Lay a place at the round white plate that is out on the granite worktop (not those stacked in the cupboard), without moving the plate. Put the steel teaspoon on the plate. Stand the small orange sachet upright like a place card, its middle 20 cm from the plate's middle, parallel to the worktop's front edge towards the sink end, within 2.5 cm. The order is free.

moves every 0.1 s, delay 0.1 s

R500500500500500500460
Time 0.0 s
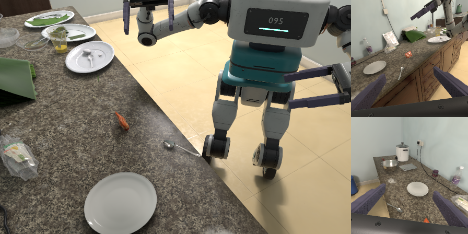C540 R478584453505538408400509498128e467628543 L581612414408534518520502598128e681641442

R502507495500500500460
R506517487500500500460
R510528478500500500460
R513536472500500500460
R514538471501497501460
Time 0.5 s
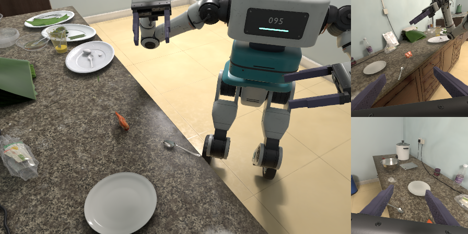C540 R482593446505538408400509498074e470632544 L581612414408534518520502598128e681641442

R514538473503493502469
R514535476504489504500
R513531479505486505500
R512528482506484506500
R511526483507484506500
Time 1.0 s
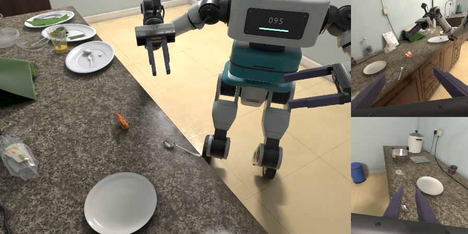C540 R490613431521547414403502478032e471633544 L581612414408534518520502598128e681641442

R512526483507484506500
R512527483507483506500e482470491
R511527484506484506500
R511526484506484506500
R510524485506485505500e486471480
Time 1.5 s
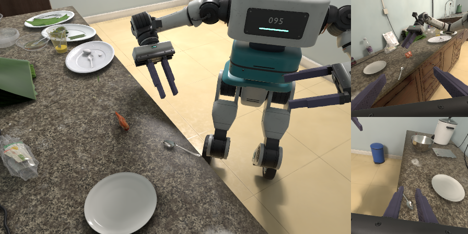C540 R496627423538559429413497452032e463621540 L581612414408534518520502598128e681641442

R506522487505487505500e494494473
R507521488505488505500e501515466
R509523486506486505500
R510525485506485506500
R510526485506484506500
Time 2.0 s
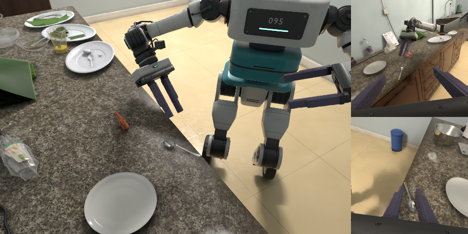C540 R500639416548570448429496430032e461619523 L581613414408534518520502598128e681641442

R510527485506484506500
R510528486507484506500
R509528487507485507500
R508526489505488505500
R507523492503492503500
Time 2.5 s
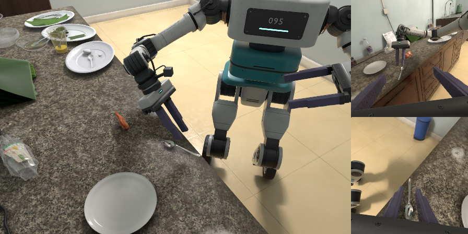C540 R506656408552581474455500411032e469625497 L581613414408534518520502598128e681641442

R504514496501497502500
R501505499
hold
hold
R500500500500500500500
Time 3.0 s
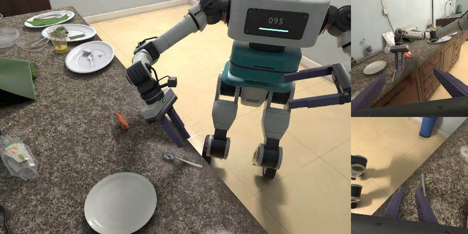C540 R507660407552582476458500409032e470626495 L581612414408534518520502598128e681641442

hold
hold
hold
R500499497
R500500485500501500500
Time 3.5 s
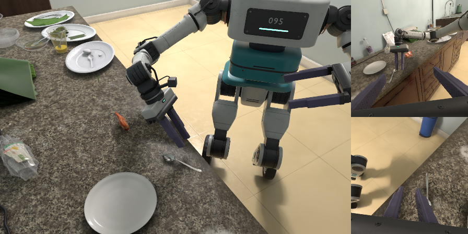C540 R507660407552582476458500409032e470626495 L581612414408534518520502598128e681641442

R499502472500502499500
R500506464499502499500
R502512465499503500500
R504517477
R505518490
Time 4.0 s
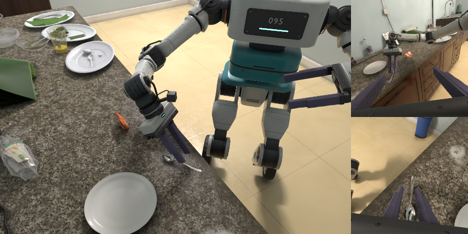C540 R508663391552581474455501411032e477625483 L581613414408534518520502598128e681641442

R503512497
hold
hold
hold
R500500500500500500468
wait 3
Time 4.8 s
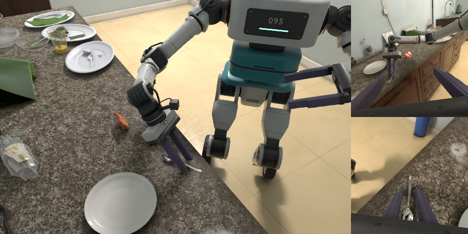C540 R509667390552582474454500411032e479627481 L581613414408534518520502598128e681641442

hold
hold
hold
hold
R499498500
R498488499500503500500
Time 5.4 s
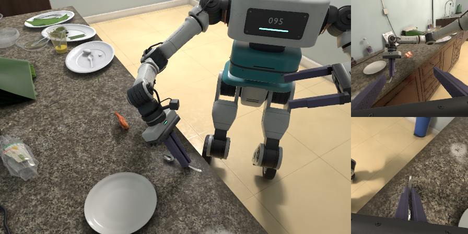C540 R509667390552582474454500411006e479627481 L581613414408534518520502598128e681641442

R496479497500507500500
R491476493500512500500
R485479487500516499500
R480486483500518499500
R476493480500519500500
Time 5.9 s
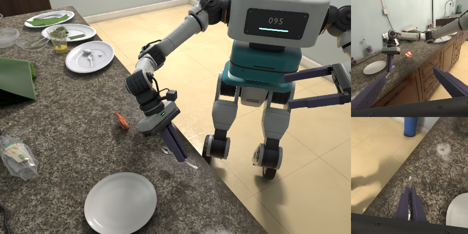C540 R505658387547581465440500420006e476624482 L581612414408534518520502598128e681641442

R474498480499519500500
R475499480499518500500
R474500480500518501500
R474500480500518501500
R474500480500519501500e506499493
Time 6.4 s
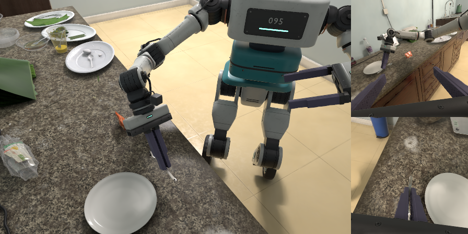C540 R490656375530582451415501448006e477621480 L581612414408534518520502598128e681641442

R474500481499519500500
R474499481499519500500
R474500481500518501500
R474500481500518501500
R474500481500519501500
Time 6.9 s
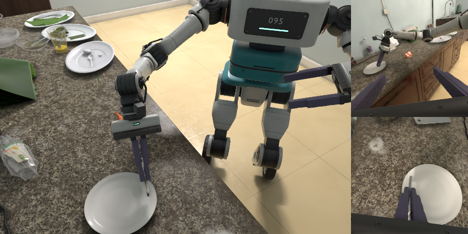C540 R476656364512581443402501481006e481618474 L581613414408534518520502598128e681641442

R474503482500519501500
R476507484499518500500
R480514487499517500500
R485519491500515501500
R492518495500509501500
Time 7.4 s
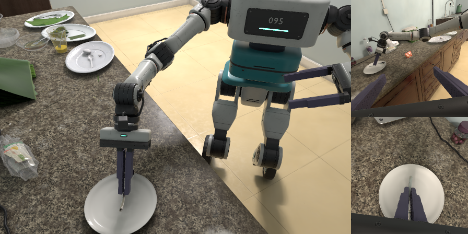C540 R463660356493581442401501514006e487615467 L581612414408534518520502598128e681641442

R497514498500504501500
R499509500
R501503500500500500500
hold
hold
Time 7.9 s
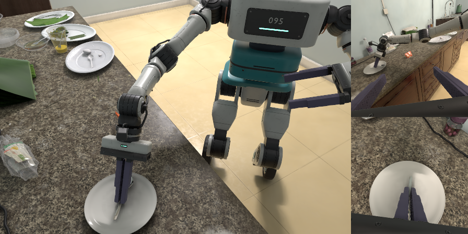C540 R462665355488581443402500520006e488616466 L581612414408534518520502598128e681641442

R500501501500500500520
hold
hold
hold
R500497500
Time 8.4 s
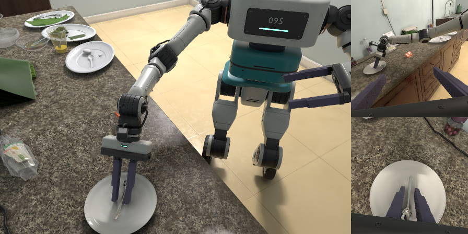C540 R462666355488581443402500520026e488616466 L581613414408534518520502598128e681641442

R499487501500501500500
R498476505500503499540
R496470518501507499540
R493472533502510499540
R491481544502511498540
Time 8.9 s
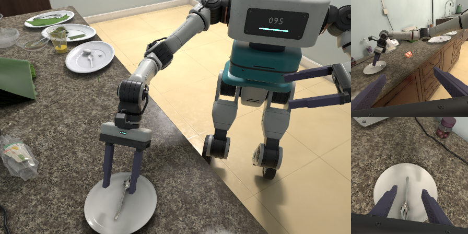C540 R460654363484582445404500529086e481615472 L581612414408534518520502598128e681641442

R490488548502511498500e476511534
R490494550503511498500
R490497551503512498500
R489499552503512498500
R489499552503512498500
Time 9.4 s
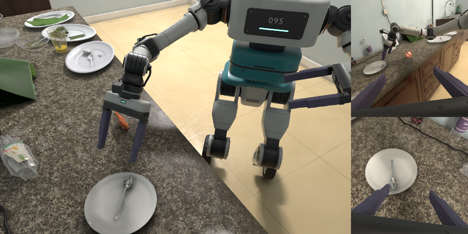C540 R455650387475584452412501548106e471619488 L581612414408534518520502598128e681641442

R490498552503512498500
R490498552503511498500
R490499552503511497500
R490499552503512497500
R490498552503512498500
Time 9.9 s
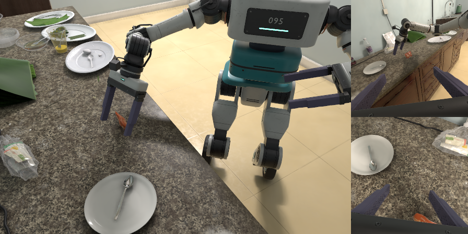C540 R449648415468586461424502565106e462617509 L581612414408534518520502598128e681641442

R489498552503512498500
R489498553503512498500
R490499553503512498500
R490500551502511498500
R490503548502510498500
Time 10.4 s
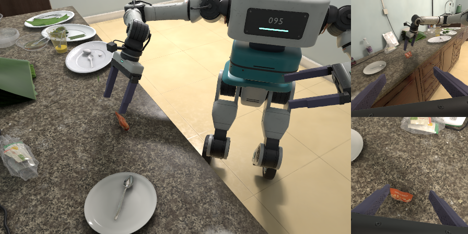C540 R444647443463588472441501581106e457601533 L581612414408534518520502598128e681641442

R492508536502508498500
R494512522501505498500
R496509510501502499500
hold
hold
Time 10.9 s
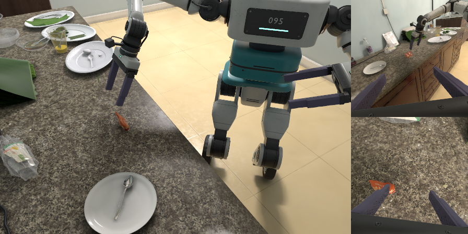C540 R440651457462590477449500586106e461575546 L581613414408534518520502598128e681641442

hold
R506501490
R513501478500499500500
R517501471
R519500468e494578462
R519500470
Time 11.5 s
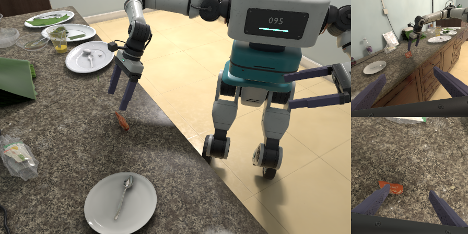C540 R446652448463590477449500586106e457601534 L581612414408534518520502598128e681641442

R517499474
R510500485
R503500494
hold
hold
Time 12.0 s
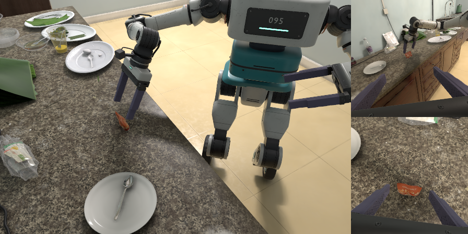C540 R452651439462590477449500586106e459612524 L581612414408534518520502598128e681641442

R499508499
R497517498
R495524497500501500500
R495526497500502500500
R496523497
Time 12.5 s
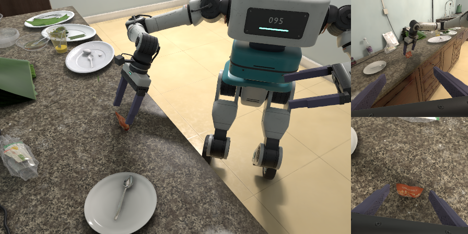C540 R451658438462590478449500586106e459613524 L581613414408534518520502598128e681641442

R497517498
R499509499
hold
R500500500
hold
R500500500500500500469
hold
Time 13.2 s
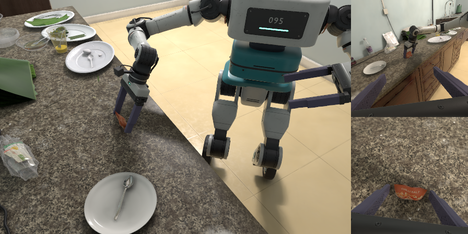C540 R449665437462590478450500587106e460615524 L581612414408534518520502598128e681641442

hold
hold
hold
hold
R500498500
R499488498499500501500
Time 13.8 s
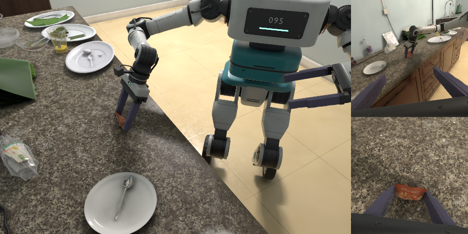C540 R449665437462590478450500587076e460615524 L581612414408534518520502598128e681641442

R497478492499500502500
R492478477498500504500
R487484462497499505500
R484491454496499506500
R484496452496500507500
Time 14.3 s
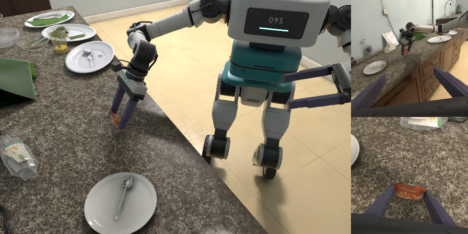C540 R445656425457587474450500586076e462620511 L581613414408534518520502598128e681641442

R484499451496500507500
R484501452496499507500
R486507460496499506500
R490513470496499506500
R494516482
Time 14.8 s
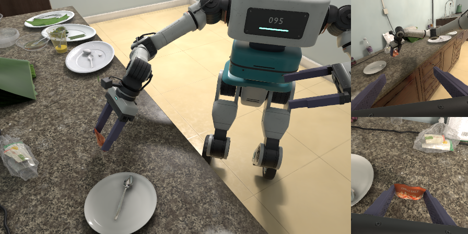C540 R437658401448580470449500586076e470623494 L581613414408534518520502598128e681641442

R497515492498500502500e501503500
R499513498e497499504
R499509500e497498504
hold
hold
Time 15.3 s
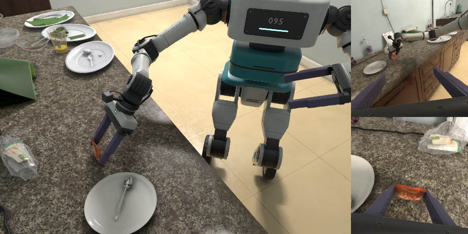C540 R436664398446578468449500586076e470623494 L581612414408534518520502598128e681641442

hold
R500502500500500500490
R500503500500500500490
R500503500500500500490
R501503501
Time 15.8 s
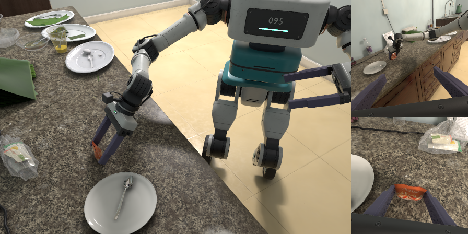C540 R436665398446577467449501586074e470623494 L581612414408534518520502598128e681641442

R501504501500500500490
R500504500500500500490
R500505500501500500490
R500506500
R500507500
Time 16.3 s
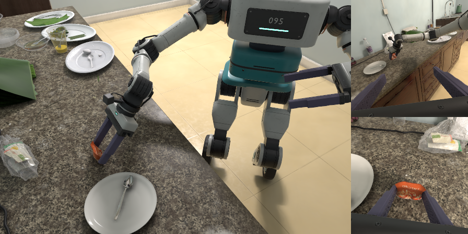C540 R436666398445577467449500586060e470624494 L581612414408534518520502598128e681641442

R500507501500500499490
R501506501500500499490
R500505500501500499490
R500503500
R500501500501500500512
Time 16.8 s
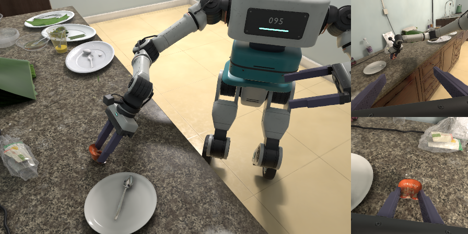C540 R436667398445577467449501586046e470624494 L581612414408534518520502598128e681641442

R500500500
R500500500500499500522
R500500500
R499500500500500499500
hold
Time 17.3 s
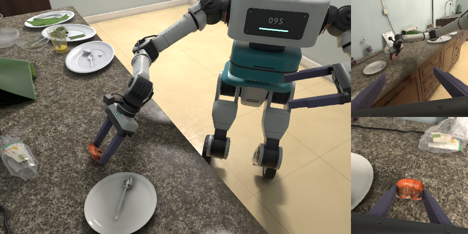C540 R436666398446577467449500586067e470624494 L581613414408534518520502598128e681641442

R500499499500500500505
hold
R500499500500500500505
hold
R500499500500500500518
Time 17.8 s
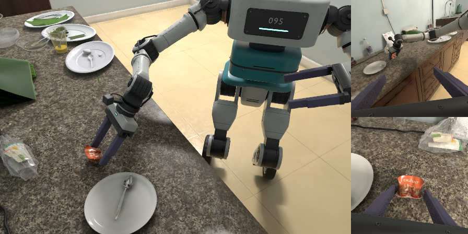C540 R436666398446577467449500586077e470624494 L581612414408534518520502598128e681641442

hold
hold
hold
hold
hold
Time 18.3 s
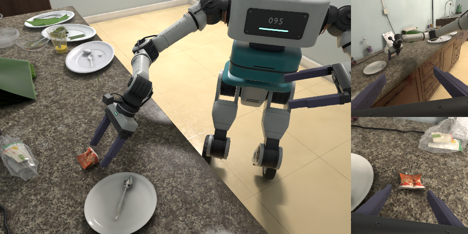C540 R436666398446577467449500586095e470624494 L581612414408534518520502598128e681641442

hold
hold
R500487500
R500472501500500500507
R503459504
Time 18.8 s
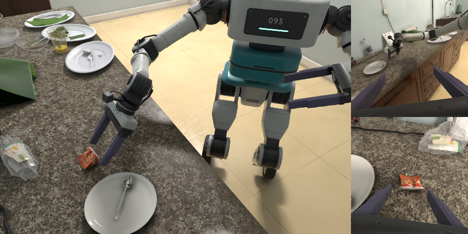C540 R436662398446577467449501586095e469623494 L581613414408534518520502598128e681641442

R507453508
R512454516
R515458521e490483510
R515468521e490482510
R513479517e493487508
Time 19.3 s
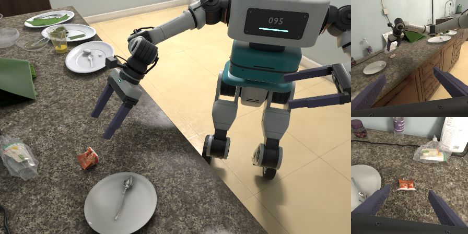C540 R442637406446577467449501586102e464613497 L581612414408534518520502598128e681641442

R507491509
R502498503
hold
hold
R496509495502500498500
R491518490503499495500
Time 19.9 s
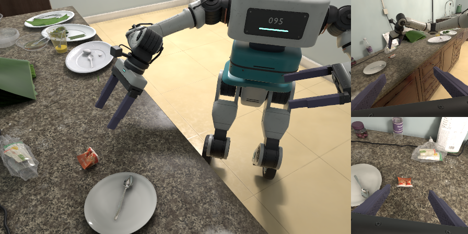C540 R444635408446578468449500586102e464612497 L581612414408534518520502598128e681641442

R486527486504498492500
R484532483505498491500
R484535482506498491500
R485534483506498491500
R488528488504499494500
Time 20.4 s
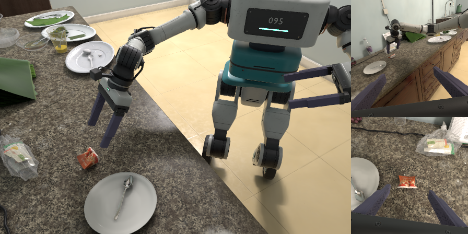C540 R436651400460588475446500584102e469613488 L581613414408534518520502598128e681641442

R492520493502499497500
R496511497
hold
hold
hold
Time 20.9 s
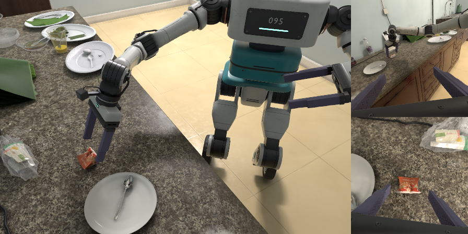C540 R434659397465591477445500584102e470614485 L581613414408534518520502598128e681641442

R499505499500498500500
R499510498500495500500
R498515498500492500500
R497517498500491500500
R497515498
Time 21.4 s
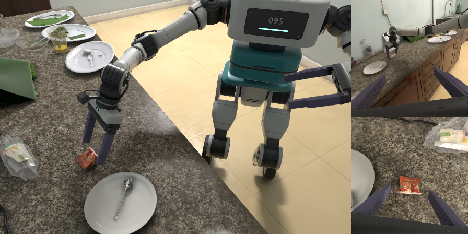C540 R433663397466591475440500580102e470615486 L581612414408534518520502598128e681641442

R498512499
R500506499
R500502500
hold
R500500500500499500460
R500500500500499500460
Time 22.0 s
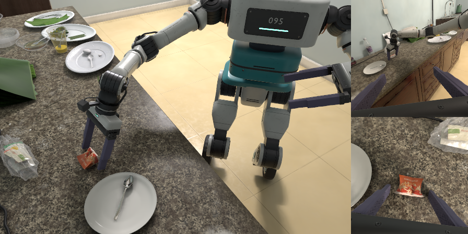C540 R432668396467591473436500577102e470617487 L581612414408534518520502598128e681641442

R500500500500500500460
R500500500500501500460
R500500500500500500465
hold
hold
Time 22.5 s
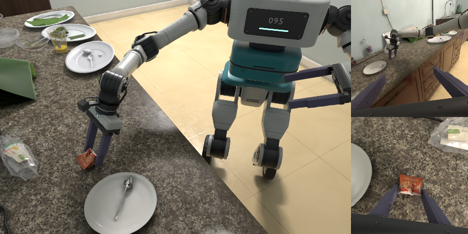C540 R432668396467591473436500577052e470617487 L581612414408534518520502598128e681641442

hold
hold
hold
R501490501500501500500
R505480503
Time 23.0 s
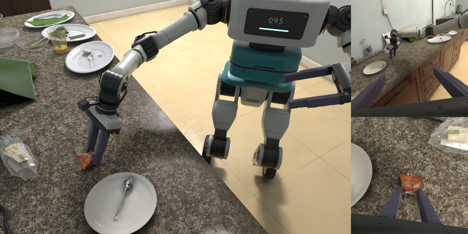C540 R432667396467591473436500577040e470616487 L581612414408534518520502598128e681641442

R517478510500502499500
R531483517500504499500
R539492522500505500500
R541498524500504500500
R541501525501504500500
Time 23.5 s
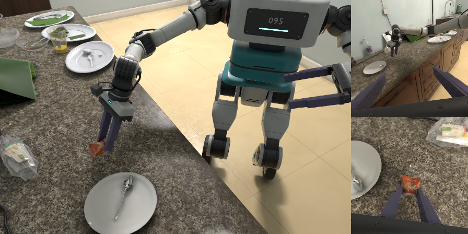C540 R446659404466590474440500580039e466617495 L581613414408534518520502598128e681641442

R541501525501505499500
R541503523501504499500
R536507521501504499500
R526515515501504499500
R514520509
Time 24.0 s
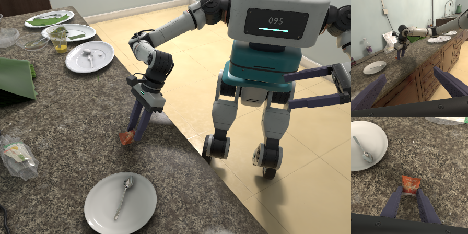C540 R465660416464590477446500584039e466620499 L581612414408534518520502598128e681641442

R506518504
R502513501500500500540
R501507500500501500540
R500504500500500500540
R500502500500500500540
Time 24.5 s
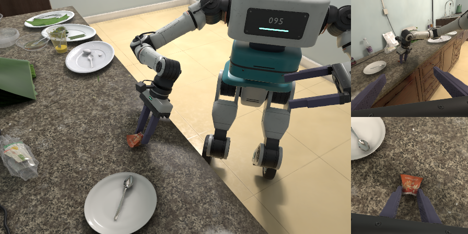C540 R469667418464590478448500586050e466623501 L581612414408534518520502598128e681641442

R500500500500500500531
hold
R500498500
R499487500501500499500
R499477499502500497500
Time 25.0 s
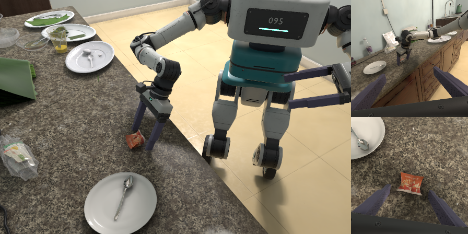C540 R469667418464591478448500585102e466622500 L581613414408534518520502598128e681641442

R499480499505500491500
R500487500508500486500
R500491500510500484500e500484486
R499492499510500484500e498476486
R496493498510500484500e499475485
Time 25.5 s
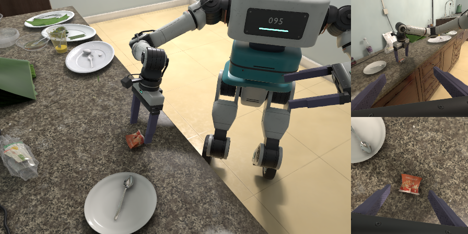C540 R469659418481598489448500585102e466617495 L581612414408534518520502598128e681641442

R495495497509500484500e502478483
R494496497509500484500e506482480
R495497497509500484500e510483476
R495499497509501486500e513482473
R494500497508501487500
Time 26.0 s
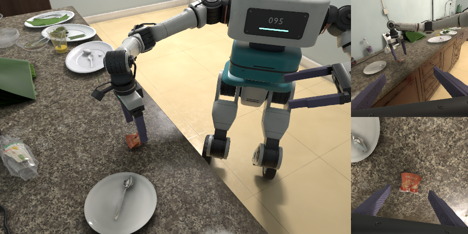C540 R467656416512599507448500585102e469606484 L581612414408534518520502598128e681641442

R494503497507500489500
R495508498505500492500
R497508499503500496500
hold
R499502500
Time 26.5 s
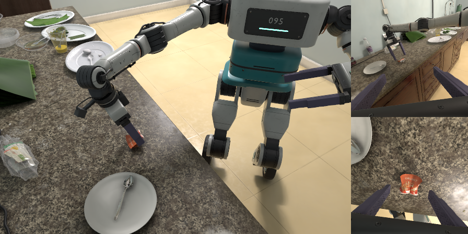C540 R465658415531593518448501585102e481598468 L581613414408534518520502598128e681641442

hold
hold
R501507501
R502517501
R502522502
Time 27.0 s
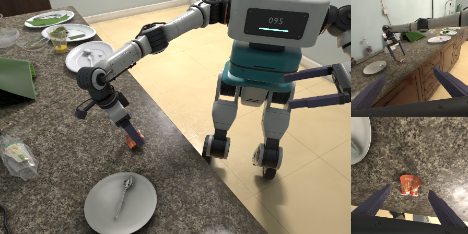C540 R465659415530593518448500585102e480599469 L581612414408534518520502598128e681641442

R503520501
R502513501
R501506500
hold
R500500500500500500460
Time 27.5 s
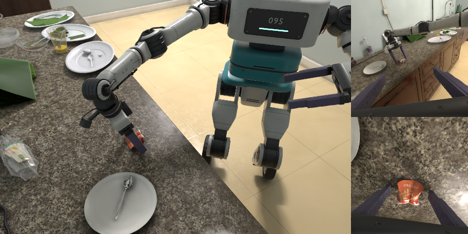C540 R466668416530593518448500585102e479604470 L581612414408534518520502598128e681641442

R500500500500500500460
R500500500500500500460
hold
R500500500500500500460
R500500500500500500473
hold
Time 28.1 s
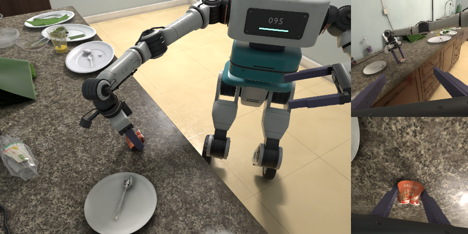C540 R466668416530593518448500585062e479604470 L581612414408534518520502598128e681641442

hold
hold
R500496500499500501500
R499487499498500504500
R497484499495500508500
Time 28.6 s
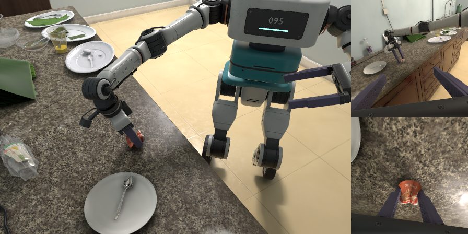C540 R466666416529594517448500585044e477604473 L581613414408534518520502598128e681641442

R495485497492500513500
R493487497491500515500
R493488495491500515500
R491490494491500515500
R488491492490500515500
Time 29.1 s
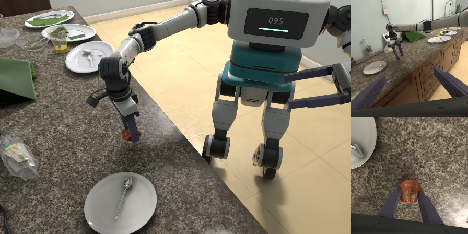C540 R463659414506600504448500585044e468604484 L581612414408534518520502598128e681641442

R485493491490500515500
R484496491491500515500
R484498491491500515500
R485498490491500515500
R484499491491500516500
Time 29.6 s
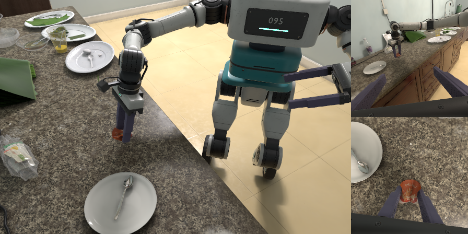C540 R454656409475596485448500586044e464605493 L581612414408534518520502598128e681641442

R485498491490500516500
R485498491490500516500
R485498490491500515500
R484498491491500515500
R485497491490500516500
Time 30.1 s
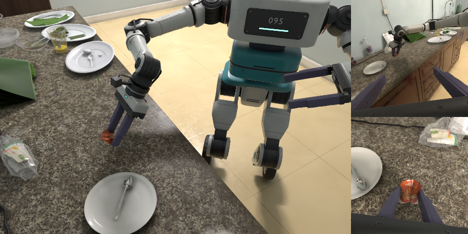C540 R446655403448580469448500586044e462607498 L581613414408534518520502598128e681641442

R486498491490499516500
R486499492491499516500
R488500494492500514500
R492501494493500511500
R496502494494500509500e500494496
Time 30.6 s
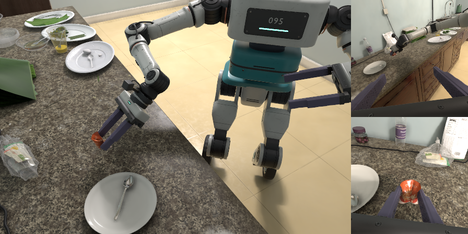C540 R439654400431558458448500585044e463610499 L581612414408534518520502598128e681641442

R497503495495500509500e499477489
R498503496495500508500e500468485
R497504499496500507500e503464481
R496506500496500507500e506466479
R495504501496500507500e510470477 Le500501500
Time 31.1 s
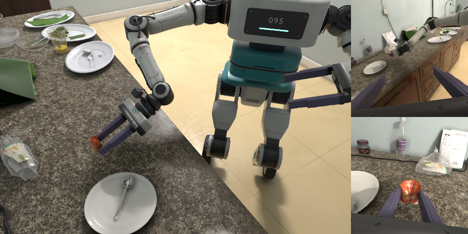C540 R437656397423542452448500585044e463599493 L581613414408534518520502598128e681641442

R494507502497501506500e513477476
R495511501497501506500e515487475
R498511500e511497482
R500505500e505499492
R500501501500500500500
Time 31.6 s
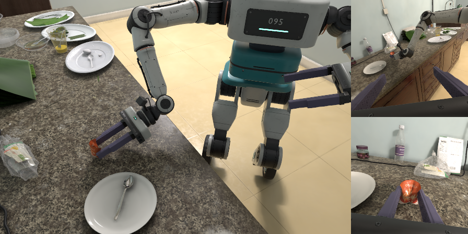C540 R435660397419529450448500585044e469589482 L581613414408534518520502598128e681641442

R500501501
hold
hold
R500504500
R500507500
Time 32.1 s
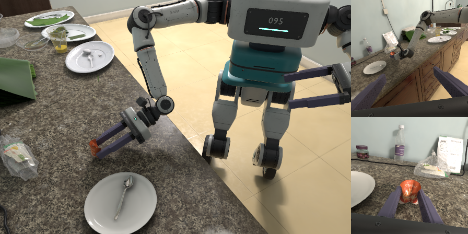C540 R435661397419529450448500585044e470589481 L581612414408534518520502598128e681641442

R500507500
R501506500500500500490e504501494
R501505500500500500490e504500494
R500503499500500500490e502501497
R499503500
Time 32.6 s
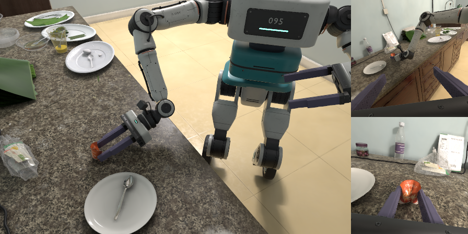C540 R435664397418529450448500585044e471590479 L581612414408534518520502598128e681641442

R500504500
R500504500500500500495
R500505500
R500506501
R501506501
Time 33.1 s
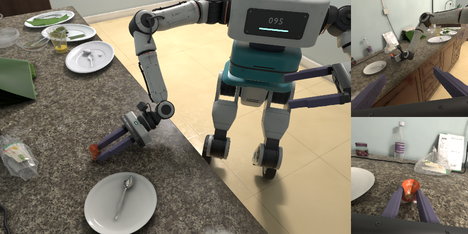C540 R435665397418529450448500585036e471592479 L581612414408534518520502598128e681641442

R501506501
hold
hold
R500505501
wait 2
R501506501
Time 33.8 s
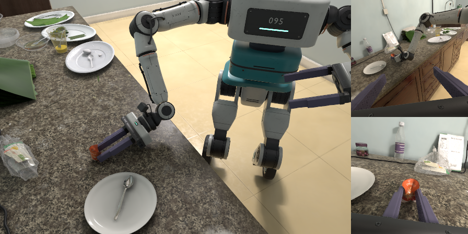C540 R435665397418528450448501585033e471592478 L581612414408534518520502598128e681641442

R503507502
R504507503
R504508504e503499496
R504508504e502500497
R505507503502500499505
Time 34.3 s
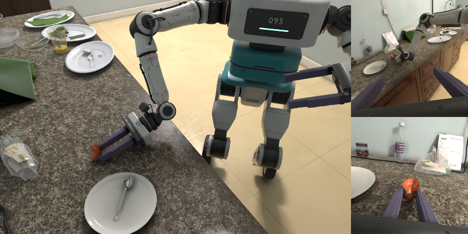C540 R436666398418527450448501586033e472592477 L581612414408534518520503598128e681641442

hold
R503505502501500498511
R502503502
R501500500501499499503
R501499500
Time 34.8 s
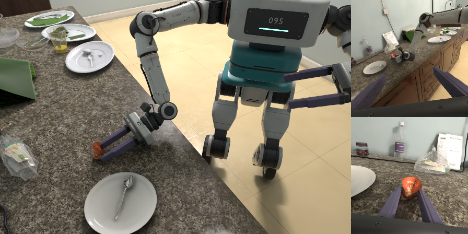C540 R437666398418528450448500586044e472592478 L581612414408534518520502598128e681641442

R500499500501500499504
R500499500
hold
hold
hold
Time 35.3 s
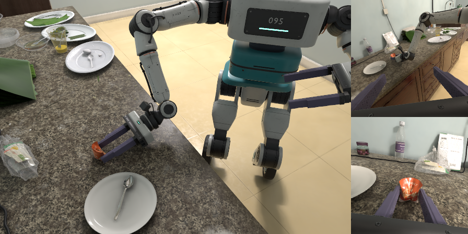C540 R437665398418529450448500585051e471591478 L581612414408534518520502598128e681641442

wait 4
R500500500500500500504
R500500500500500500508
hold
hold
hold
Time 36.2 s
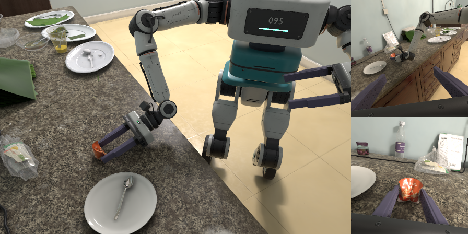C540 R437665398418529450448500585059e471591478 L581612414408534518520502598128e681641442

hold
hold
hold
hold
hold
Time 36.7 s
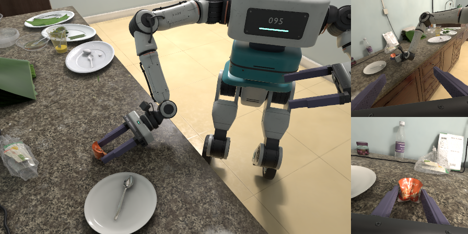C540 R437665398418529450448500585059e471591478 L581612414408534518520502598128e681641442

hold
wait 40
R500500500500500500505
hold
hold
hold
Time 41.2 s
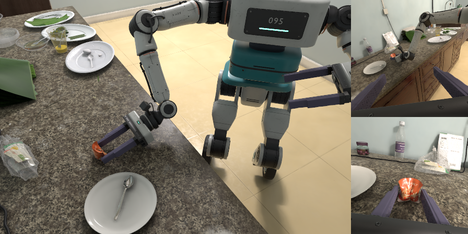C540 R437665398418529450448500585059e471591478 L581612414408534518520502598128e681641442

R500500500500500500507
hold
R500500500500500500526
hold
hold
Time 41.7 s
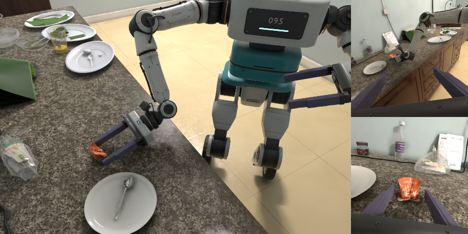C540 R437665398418529450448500585092e471591478 L581612414408534518520502598128e681641442

hold
R500500500500500500504
R503493502
R507483505e494493509
R512472508502500497500e487488521
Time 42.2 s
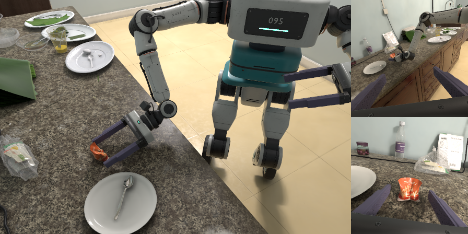C540 R438664398418529450448500585102e471590479 L581613414408534518520502598128e681641442

R516463509505500492500e482485532
R517457510507501488500e483483535
R518457511508501486500
R516463509508500487500
R513471507506500489500
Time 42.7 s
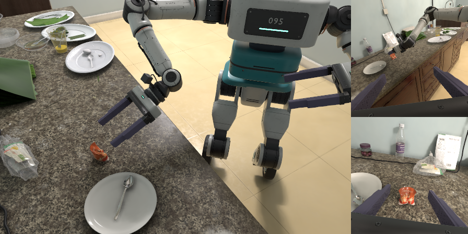C540 R446645404424547454448500586102e464581494 L581613414408534518520502598128e681641442

R508483505504500493500
R503493502
hold
hold
hold
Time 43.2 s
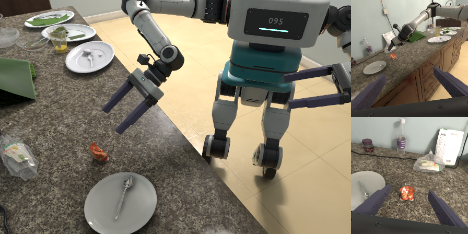C540 R450636406430558457448500585102e463577498 L581612414408534518520502598128e681641442

hold
hold
hold
hold
hold
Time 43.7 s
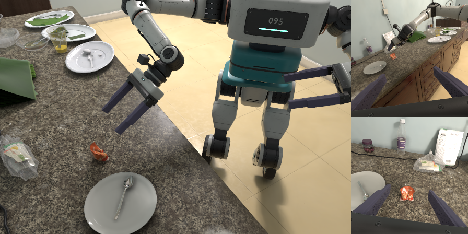C540 R450636406430557457448500585102e463577498 L581612414408534518520502598128e681641442

hold
hold
hold
hold
hold
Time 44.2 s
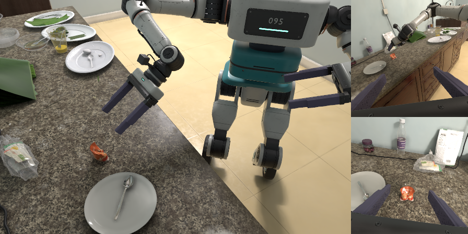C540 R450636406430557457448500585102e463577498 L581612414408534518520502598128e681641442

done
